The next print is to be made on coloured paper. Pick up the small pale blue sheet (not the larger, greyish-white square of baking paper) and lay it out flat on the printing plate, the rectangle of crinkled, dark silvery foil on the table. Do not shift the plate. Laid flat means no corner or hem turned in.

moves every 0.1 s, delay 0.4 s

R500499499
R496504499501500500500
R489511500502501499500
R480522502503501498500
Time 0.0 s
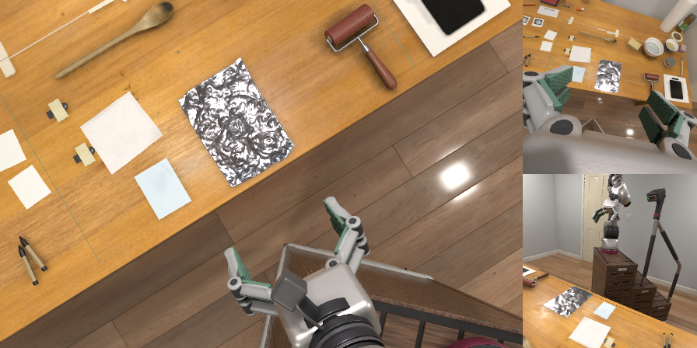C586 R510633241471576558590501544112

R473531503503501498500
R469539504504501499500
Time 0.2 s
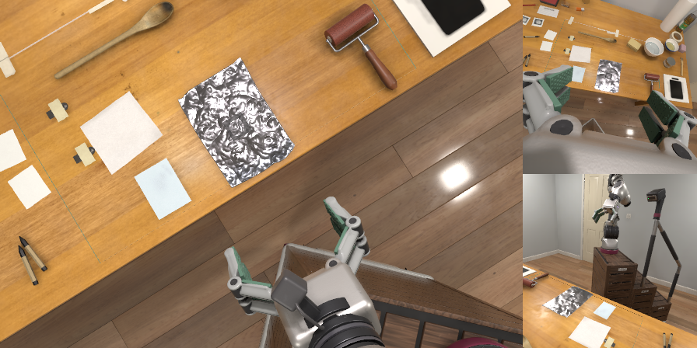C586 R510634241471576558590501544112

R466544503504500499500
R465547503503499499500
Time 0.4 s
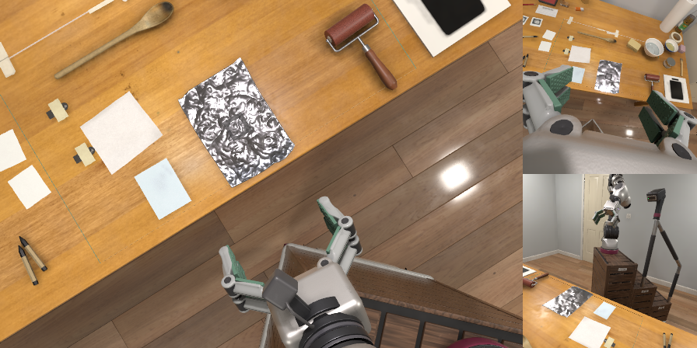C586 R508637242472575560590499544112

R465547503503499500500
R466547504
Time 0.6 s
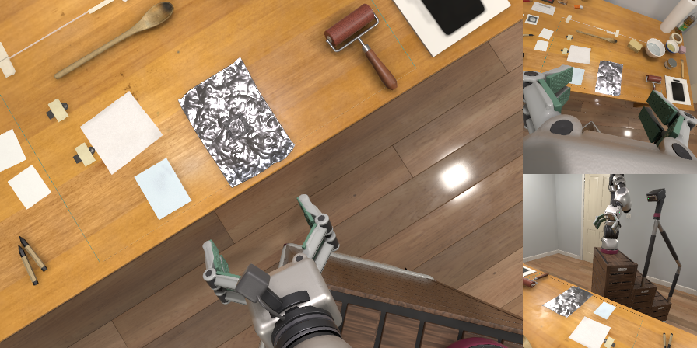C586 R502643243474574561590497543112

R467548504502499502496
R468549504502498502500
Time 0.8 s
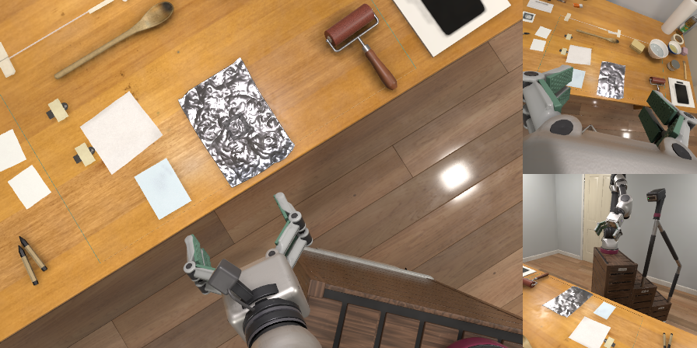C586 R495653244475573564590494542112

R469549505503498502489
R471549505502498503500
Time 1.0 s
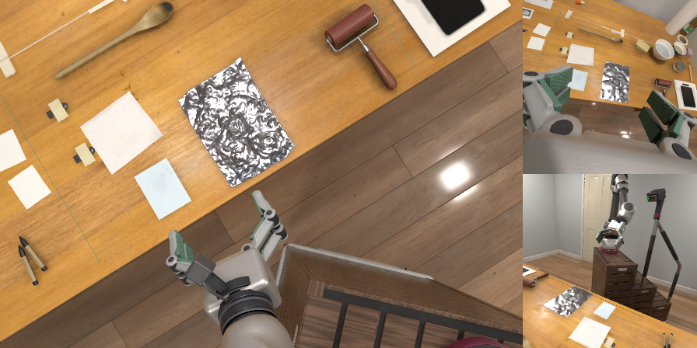C586 R488662245475572565590493542112

R472550506502497503482
R473551507502496504500
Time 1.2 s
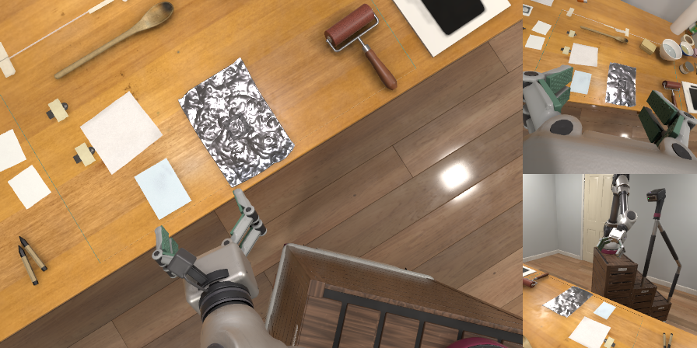C586 R481672246474571566590493542112

R474551508502496504500
R476551508501496504500
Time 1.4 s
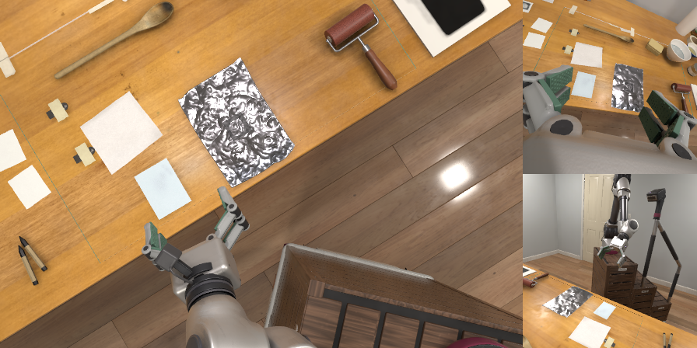C586 R475682248473569567590493543110

R479550508501496504500
R483546508501497504500
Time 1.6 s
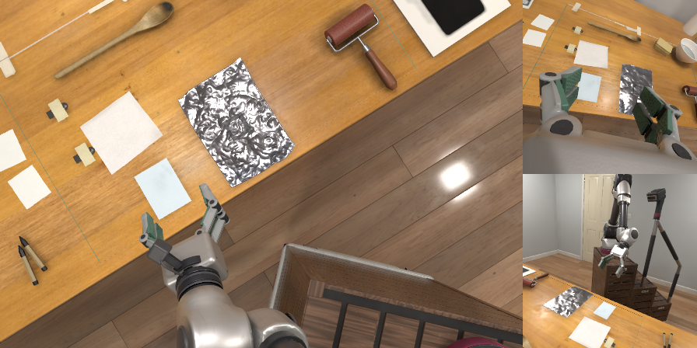C586 R469693249471568568589494544094

R487539507501497504500
R491529506500498503500
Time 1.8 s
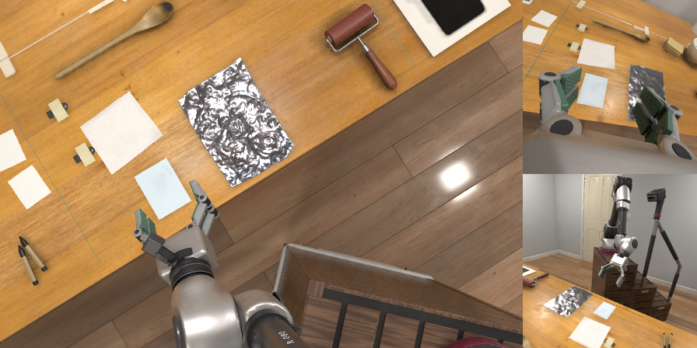C586 R464703251468566568589496546094

R495521505
R498512503
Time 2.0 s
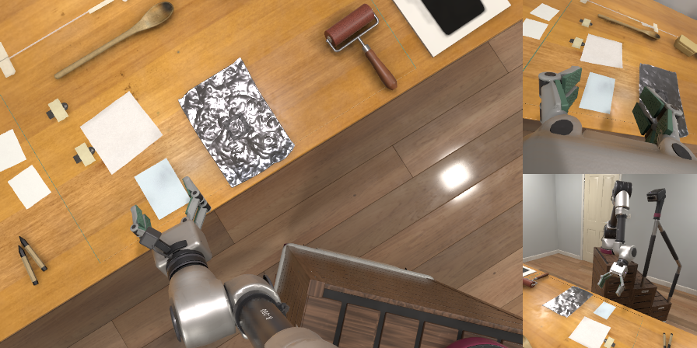C586 R459714253465565568588497548094

hold
hold
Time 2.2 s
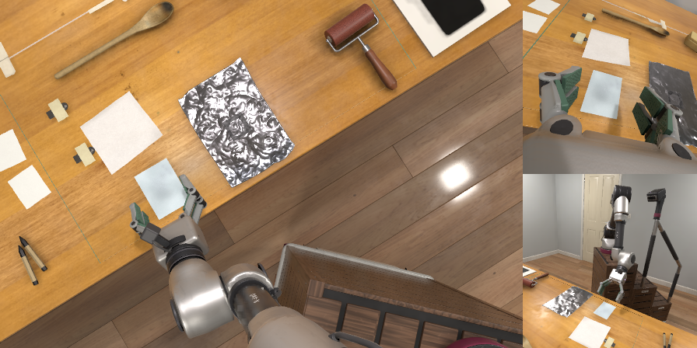C586 R457721254462564567587499549094

hold
hold
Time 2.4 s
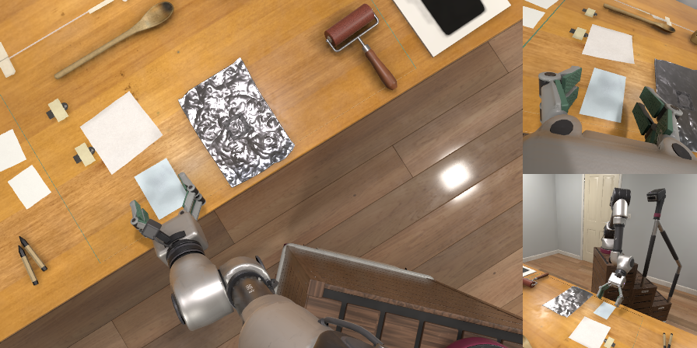C586 R456725255462564567587500550094

hold
hold
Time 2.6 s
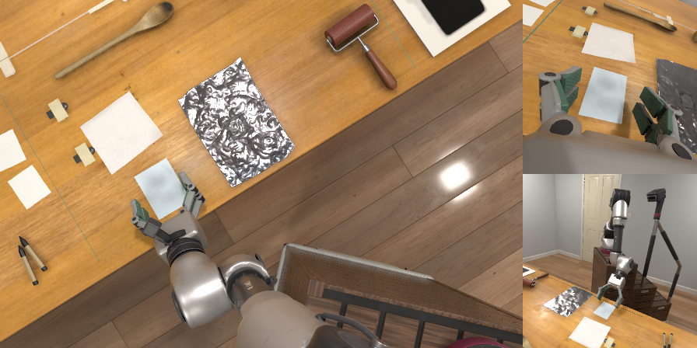C586 R456726256462563567587500550094

R501497499
R501496498
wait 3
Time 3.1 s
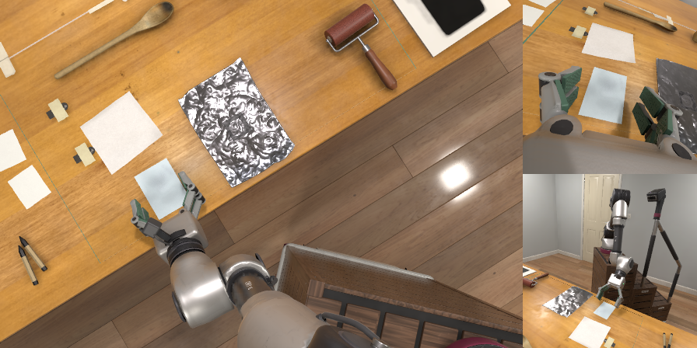C586 R456726256461564567587500550094

R500499500
R498500502
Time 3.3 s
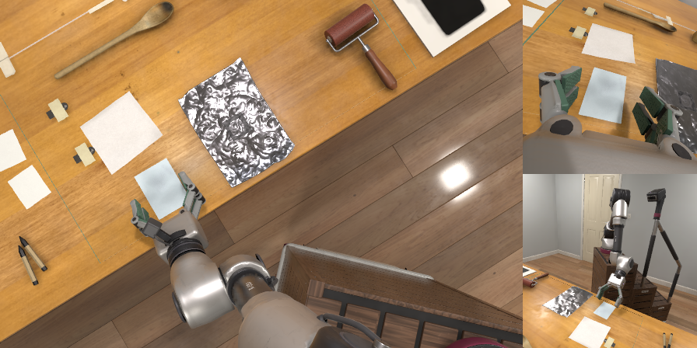C586 R456725255461563567587500550094

R497500503
R497500503
R497500503
R497501504
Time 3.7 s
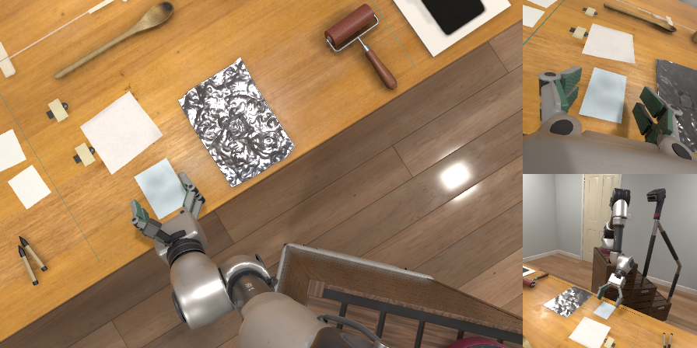C586 R456726255461563567587500550094

R497501504501499501500
R497500503
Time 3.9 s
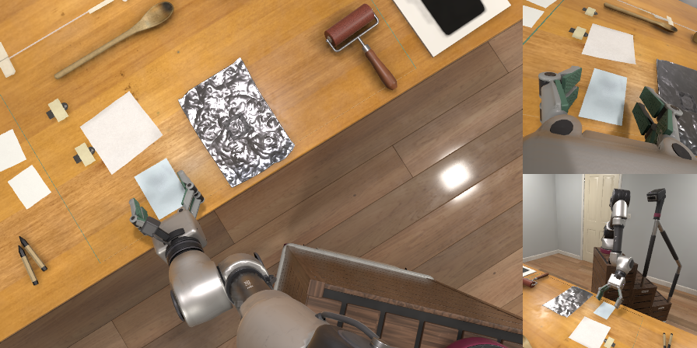C586 R455726256462564567587500550094

R497500503
R497501503
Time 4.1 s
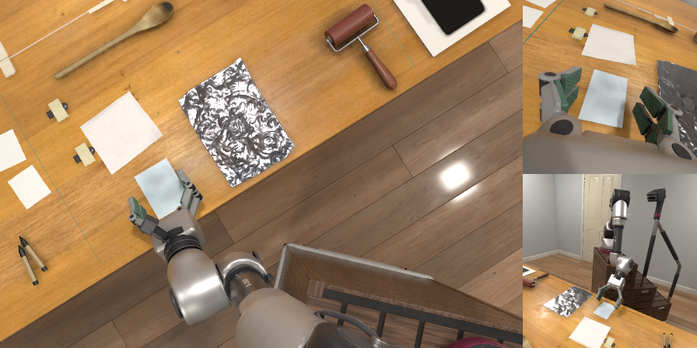C586 R454726257462564567587500550094

R497501503
R497501503
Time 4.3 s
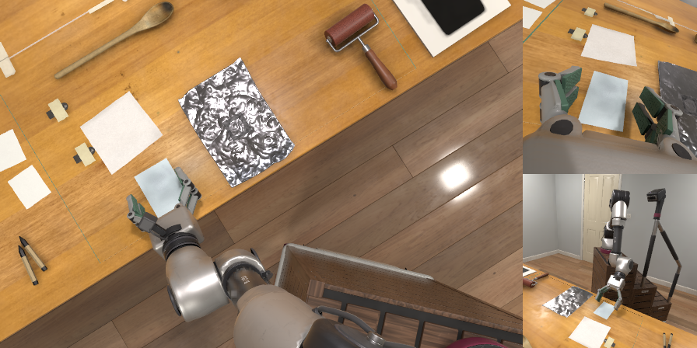C586 R454727258461563567586500550094

R498501502
R499503502
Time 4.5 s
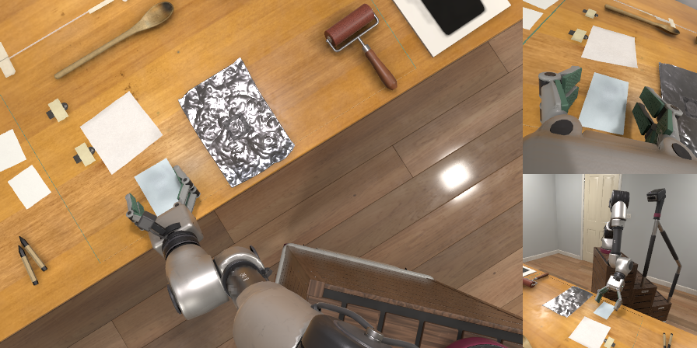C586 R453727259461563567586500551094

R499503500
R499504500
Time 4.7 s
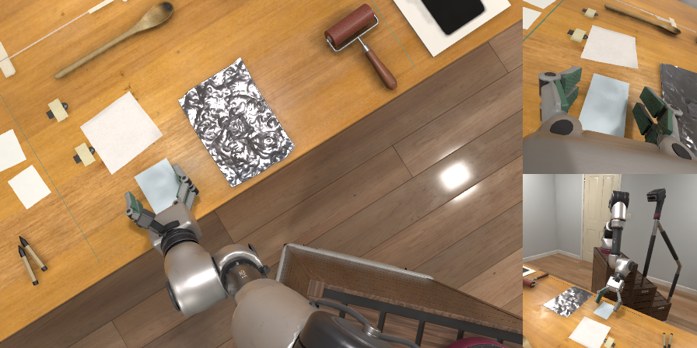C586 R452728260461563567586500551094

R500504499
R501498499
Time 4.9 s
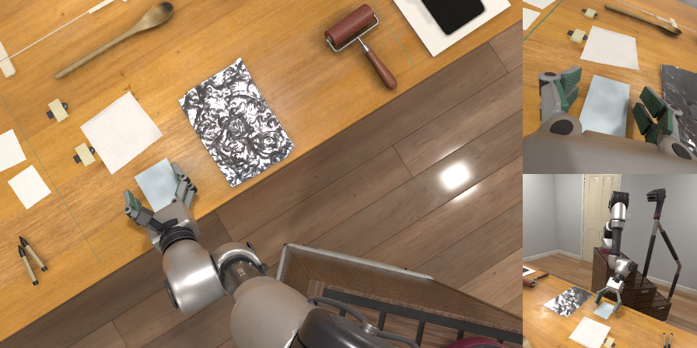C586 R452728260461563567586500551094

hold
hold
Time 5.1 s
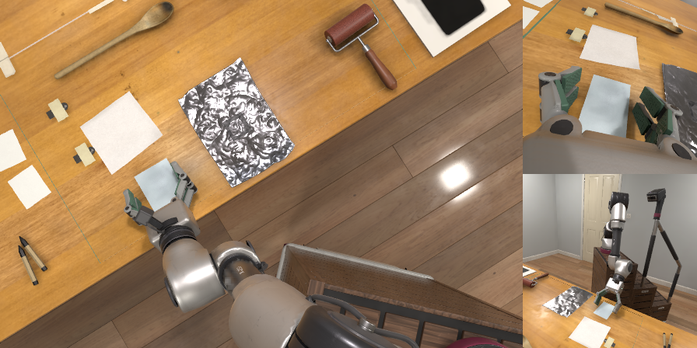C586 R451730261461563567586500551094

hold
hold
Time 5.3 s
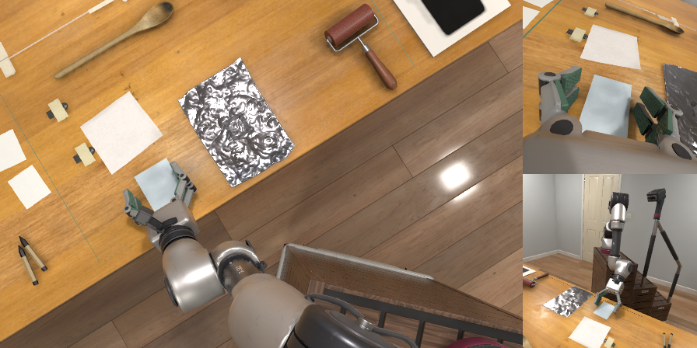C586 R451730261460562567586500551094

hold
R500498499500500500489
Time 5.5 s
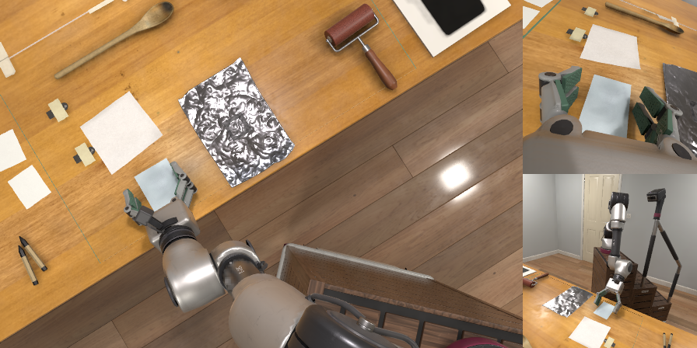C586 R451730261460563567586500551094

hold
hold
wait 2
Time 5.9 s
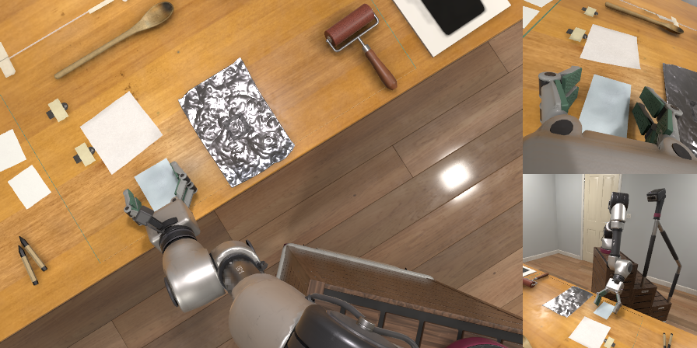C586 R451730261460563567586500551094

R501501500
R501501500500501500490
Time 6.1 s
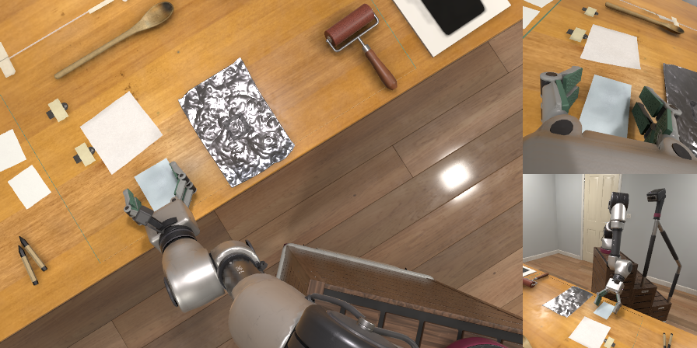C586 R451729261460563567586501551087

R501501499
R501502499500500500495
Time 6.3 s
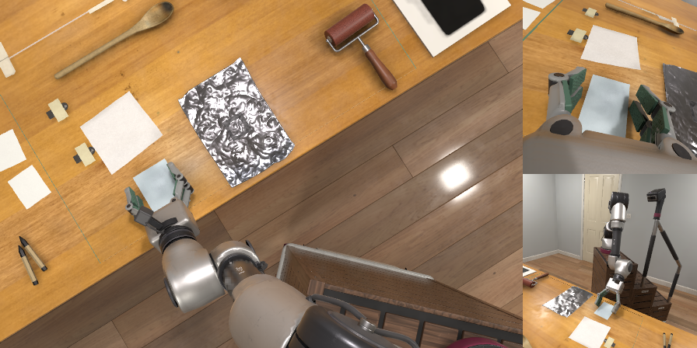C586 R451729261460563567586501551083

hold
R501502500500500500490
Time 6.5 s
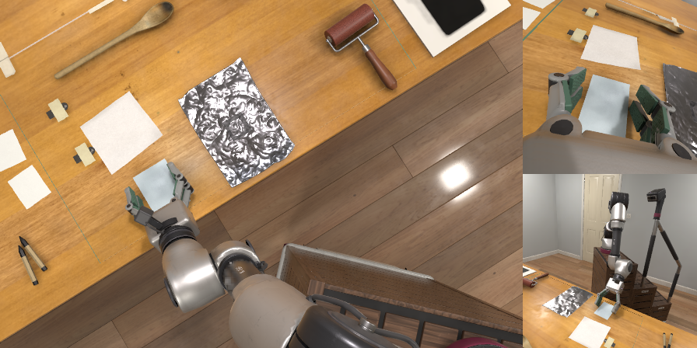C586 R451729261460563567586501551082

hold
R500503499500500500497
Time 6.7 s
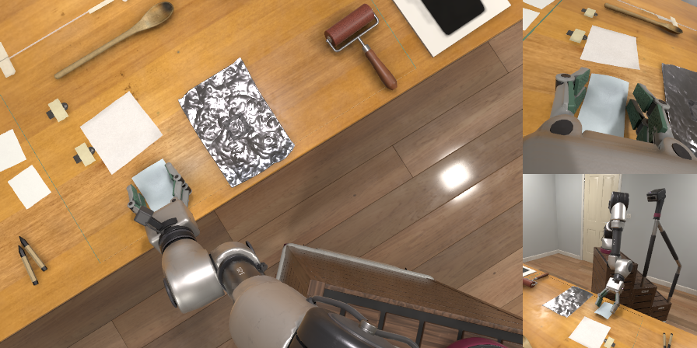C586 R451729261461563567586501550072

R500502499
R500502499500500500490
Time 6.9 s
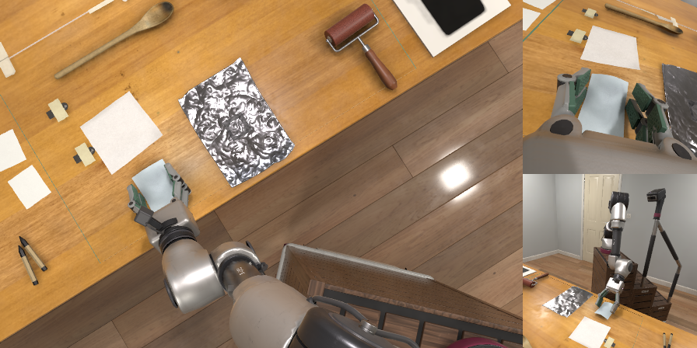C586 R451729261460563567586501550069

hold
R501502499500500499497
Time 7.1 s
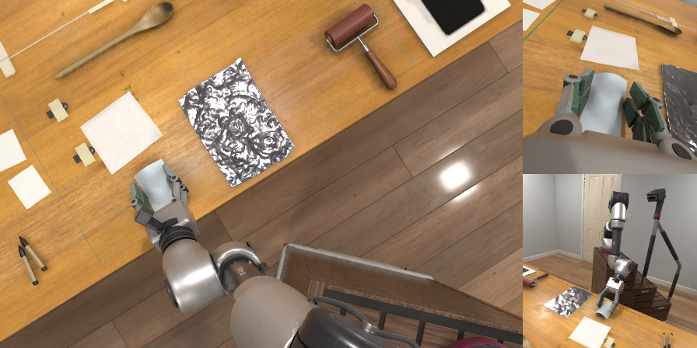C586 R451728261460563567586501550061

hold
R501501500500500500490
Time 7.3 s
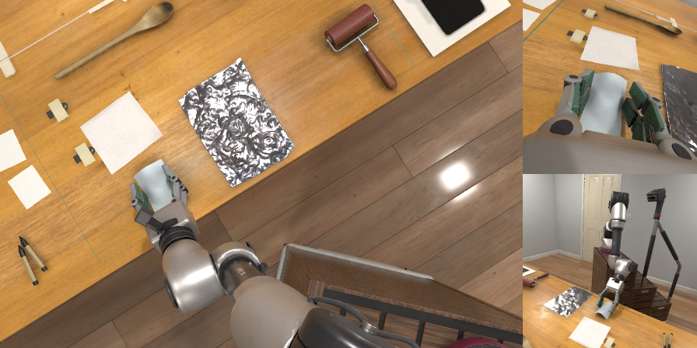C586 R451728260460563567586501550058

hold
R501502499500500499497
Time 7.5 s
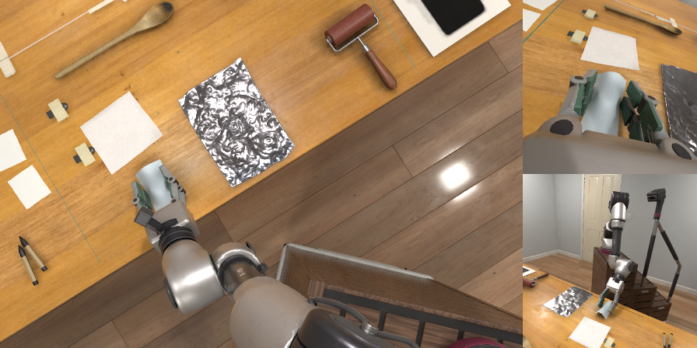C586 R451728260460563567586501550050

hold
hold
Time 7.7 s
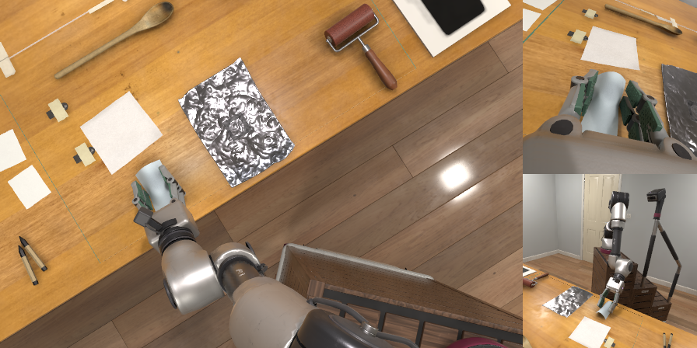C586 R451728260460563567586501550047

hold
R501494499500500500500
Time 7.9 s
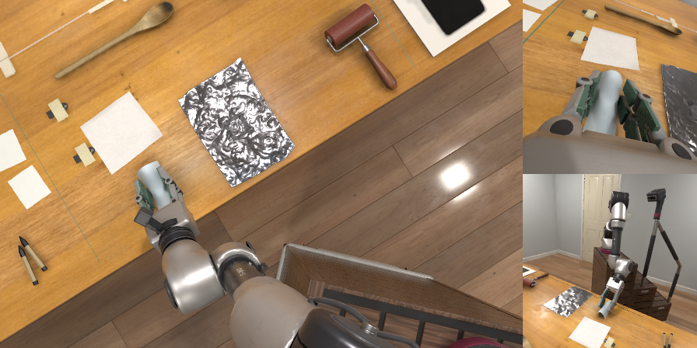C586 R451728260460563567586501550039

R502488500
R504477502
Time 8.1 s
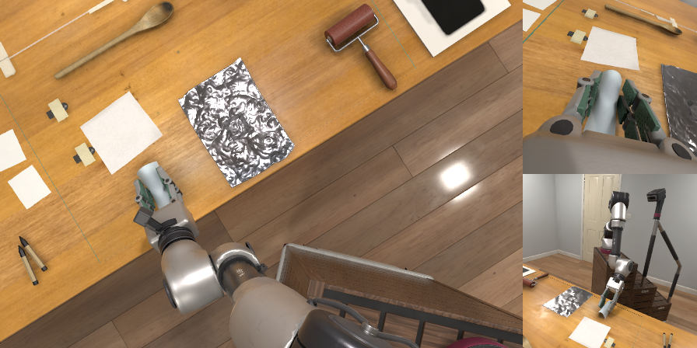C586 R451728260461563567586500550038

R506470503
R507470504
R506477505
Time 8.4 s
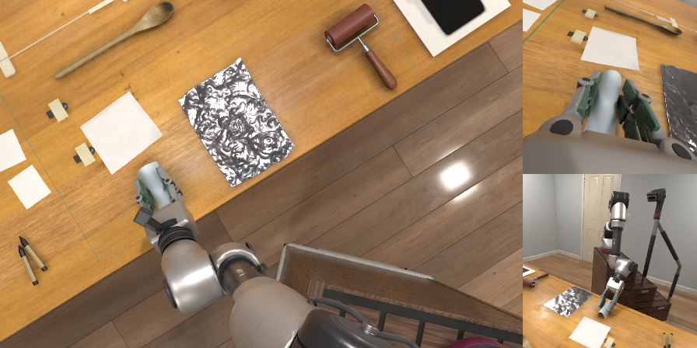C586 R451728260461563567586501550038

R505487504
hold
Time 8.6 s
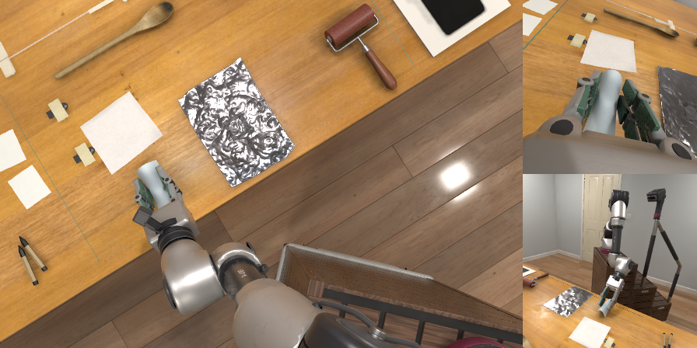C586 R452724261461563567586501550038

hold
hold
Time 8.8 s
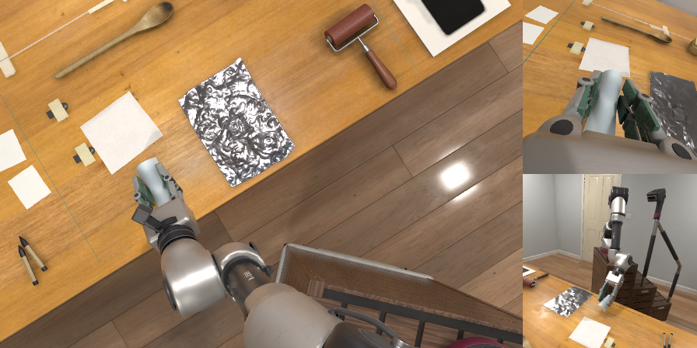C586 R453718262460563567586501550038

R508493505
R517487512500501500500
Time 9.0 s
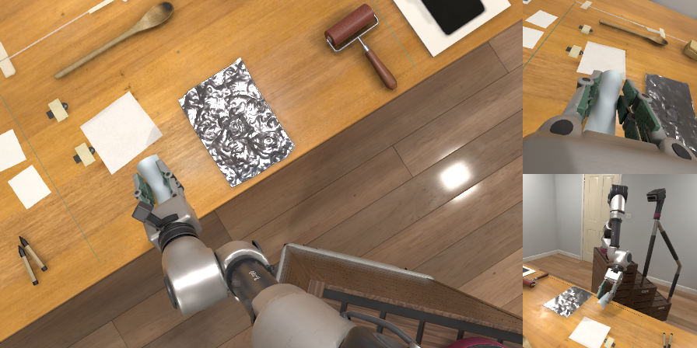C586 R454715263461563567586501550038

R530482522500502500500
R538482527500503500500
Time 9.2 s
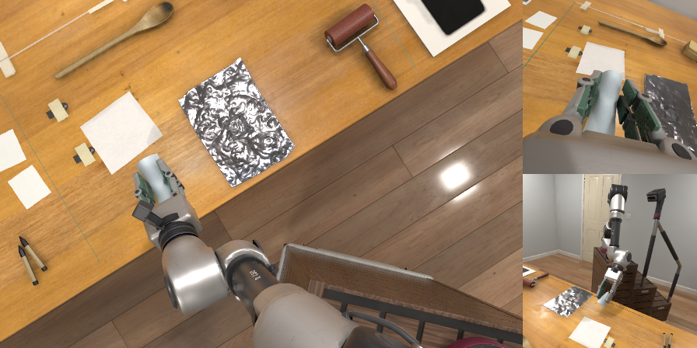C586 R454715263461563567586500550038

R544487531500503499500
R546494532500503499500
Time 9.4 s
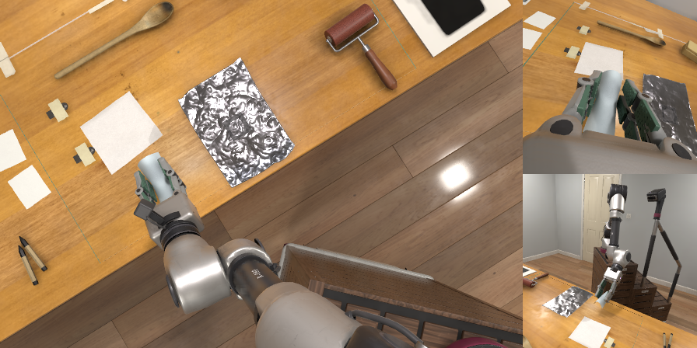C586 R456714264461563567587500550038

R546503533500504500500
R543512532500504500500
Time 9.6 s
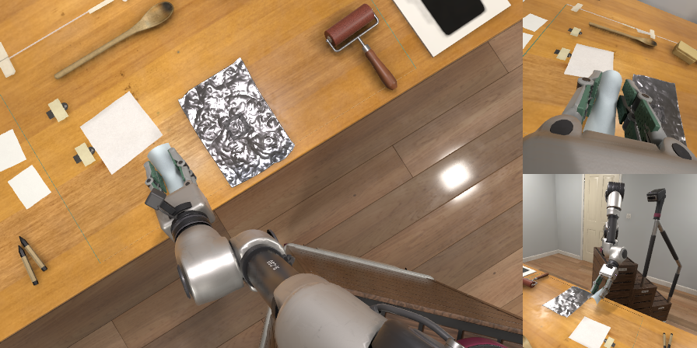C586 R462711269462563568587500549038

R534522529500503499500
R524528524500502499500
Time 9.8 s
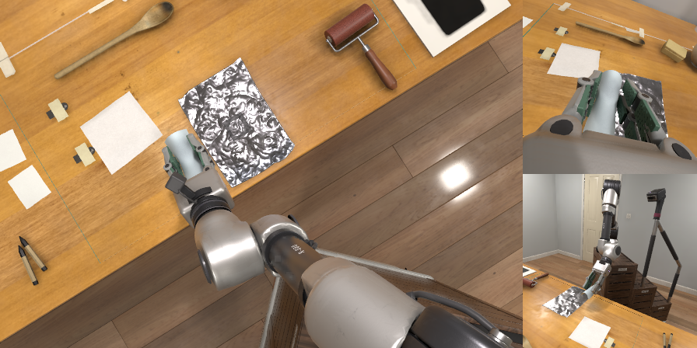C586 R471709275463563568588500547038

R514529517
R506525511500501500500
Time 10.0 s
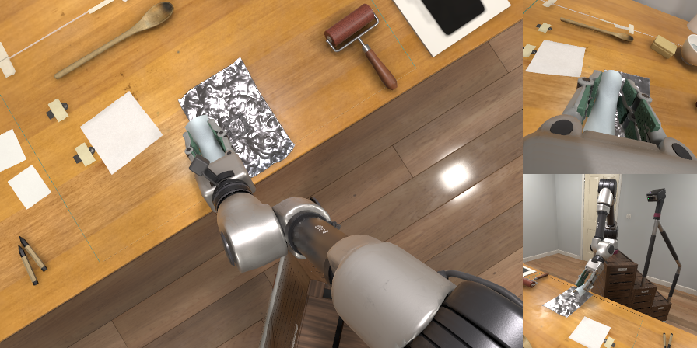C586 R480710282465563569589500545038

R502517506
R500510503
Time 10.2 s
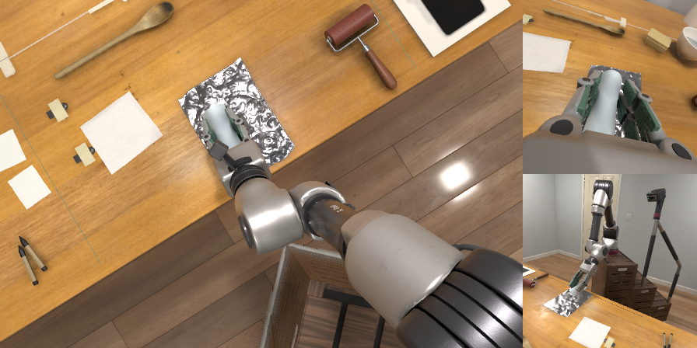C586 R487715288467564570590500544038

hold
R500500499
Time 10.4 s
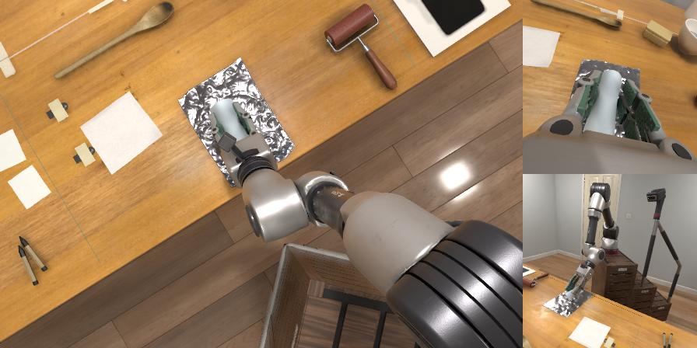C586 R489721291467564570590499543038

hold
hold
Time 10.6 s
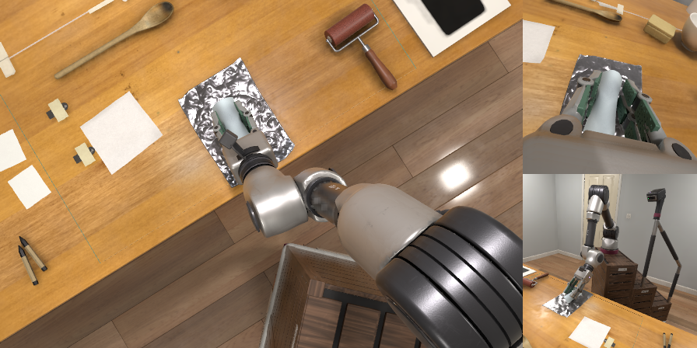C586 R489725293468564570591499543038

R501498499500500500540
R501498499500500500540
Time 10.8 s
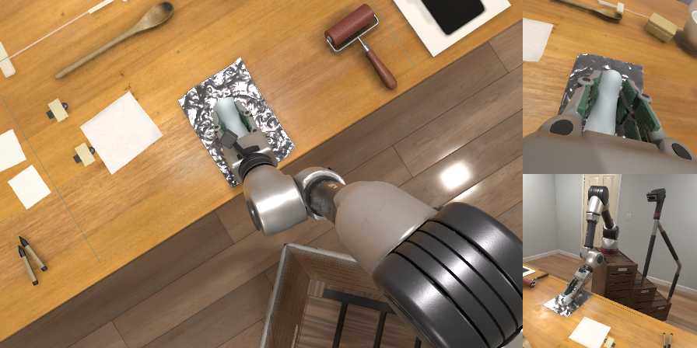C586 R489726293468564570591499542038

R501498499500500500540
R500498499500500500540
R500498499500500500539
hold
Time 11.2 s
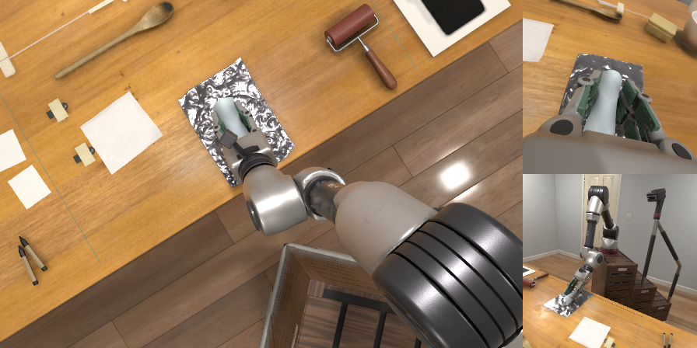C586 R489726293468564570591499543038

hold
hold
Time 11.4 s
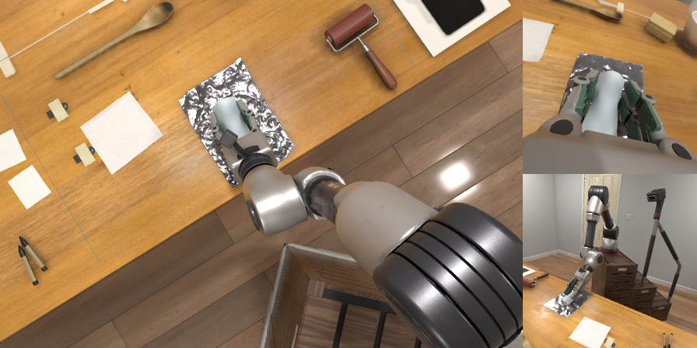C586 R489726293468564570590499543056

R501495498500500501527
R502488497
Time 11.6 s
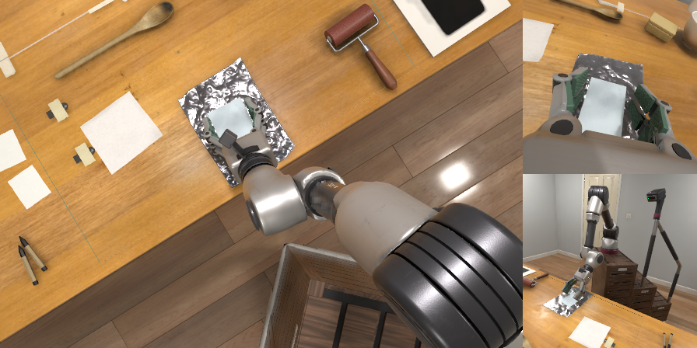C586 R489726293468564570590499543078

R504478494
R505468490
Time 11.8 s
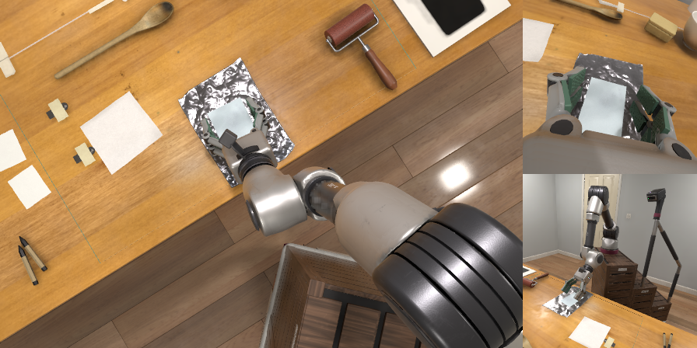C586 R489726293468564570590499543085

R507462485
R509460481
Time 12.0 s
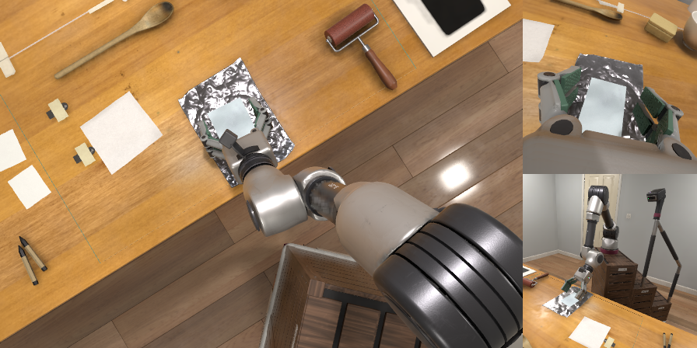C586 R489725293467564570591500543106

R510462480
R509466480
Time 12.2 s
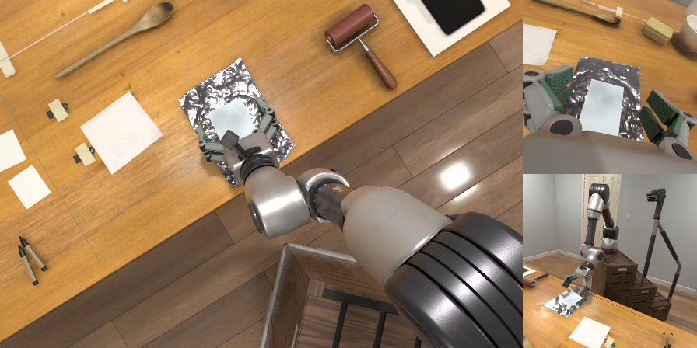C586 R490720292467564570590500543112

R508473483
R507479486
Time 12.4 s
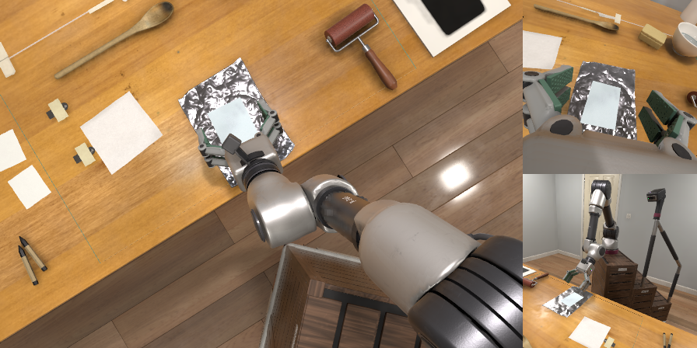C586 R491713288467564570590500543112

R505486490
hold
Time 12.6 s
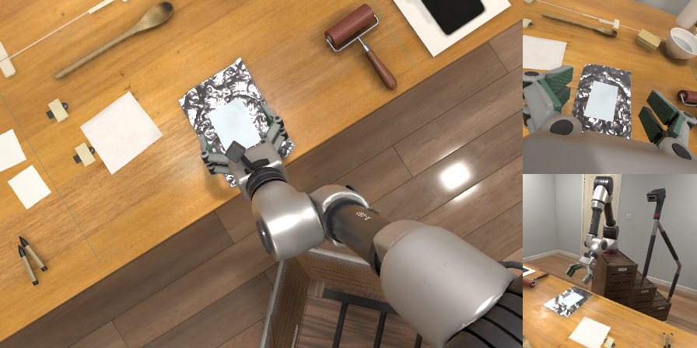C586 R493705284467564570590500543112

R501497498
hold
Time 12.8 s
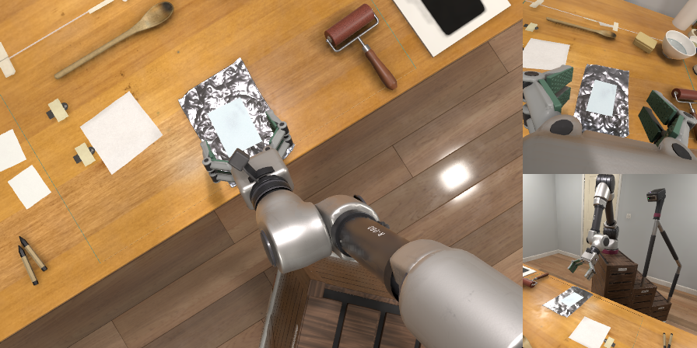C586 R495701281467564570590500543112

hold
hold
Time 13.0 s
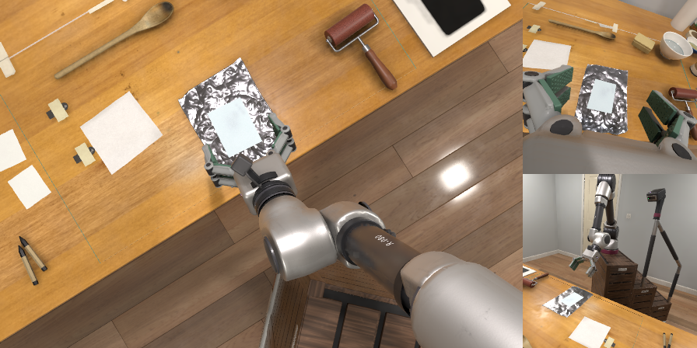C586 R496698279467564570590500543112

hold
hold
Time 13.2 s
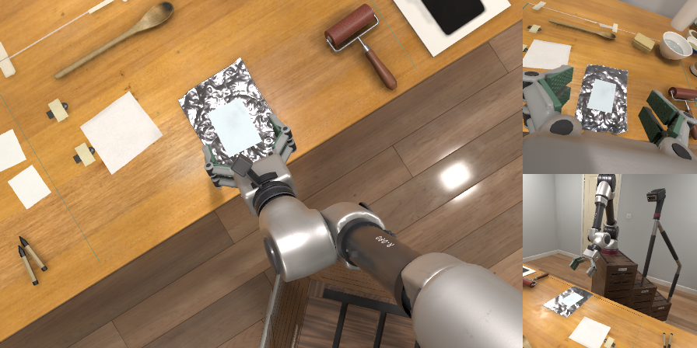C586 R496698279467564570590500543112

hold
hold
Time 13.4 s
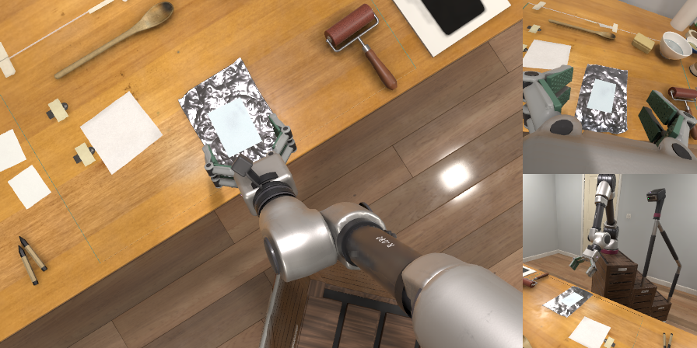C586 R496698279467564570590500543112

hold
hold
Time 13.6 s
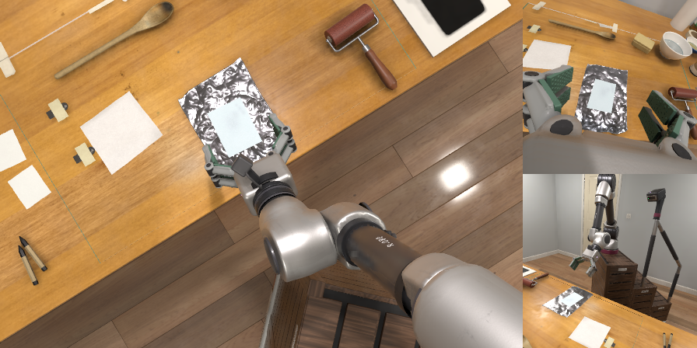C586 R496698279467564570590500543112

hold
hold
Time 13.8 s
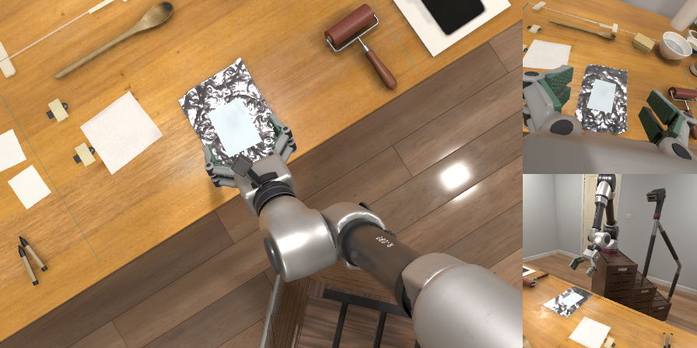C586 R496698279467564570590500543112

done
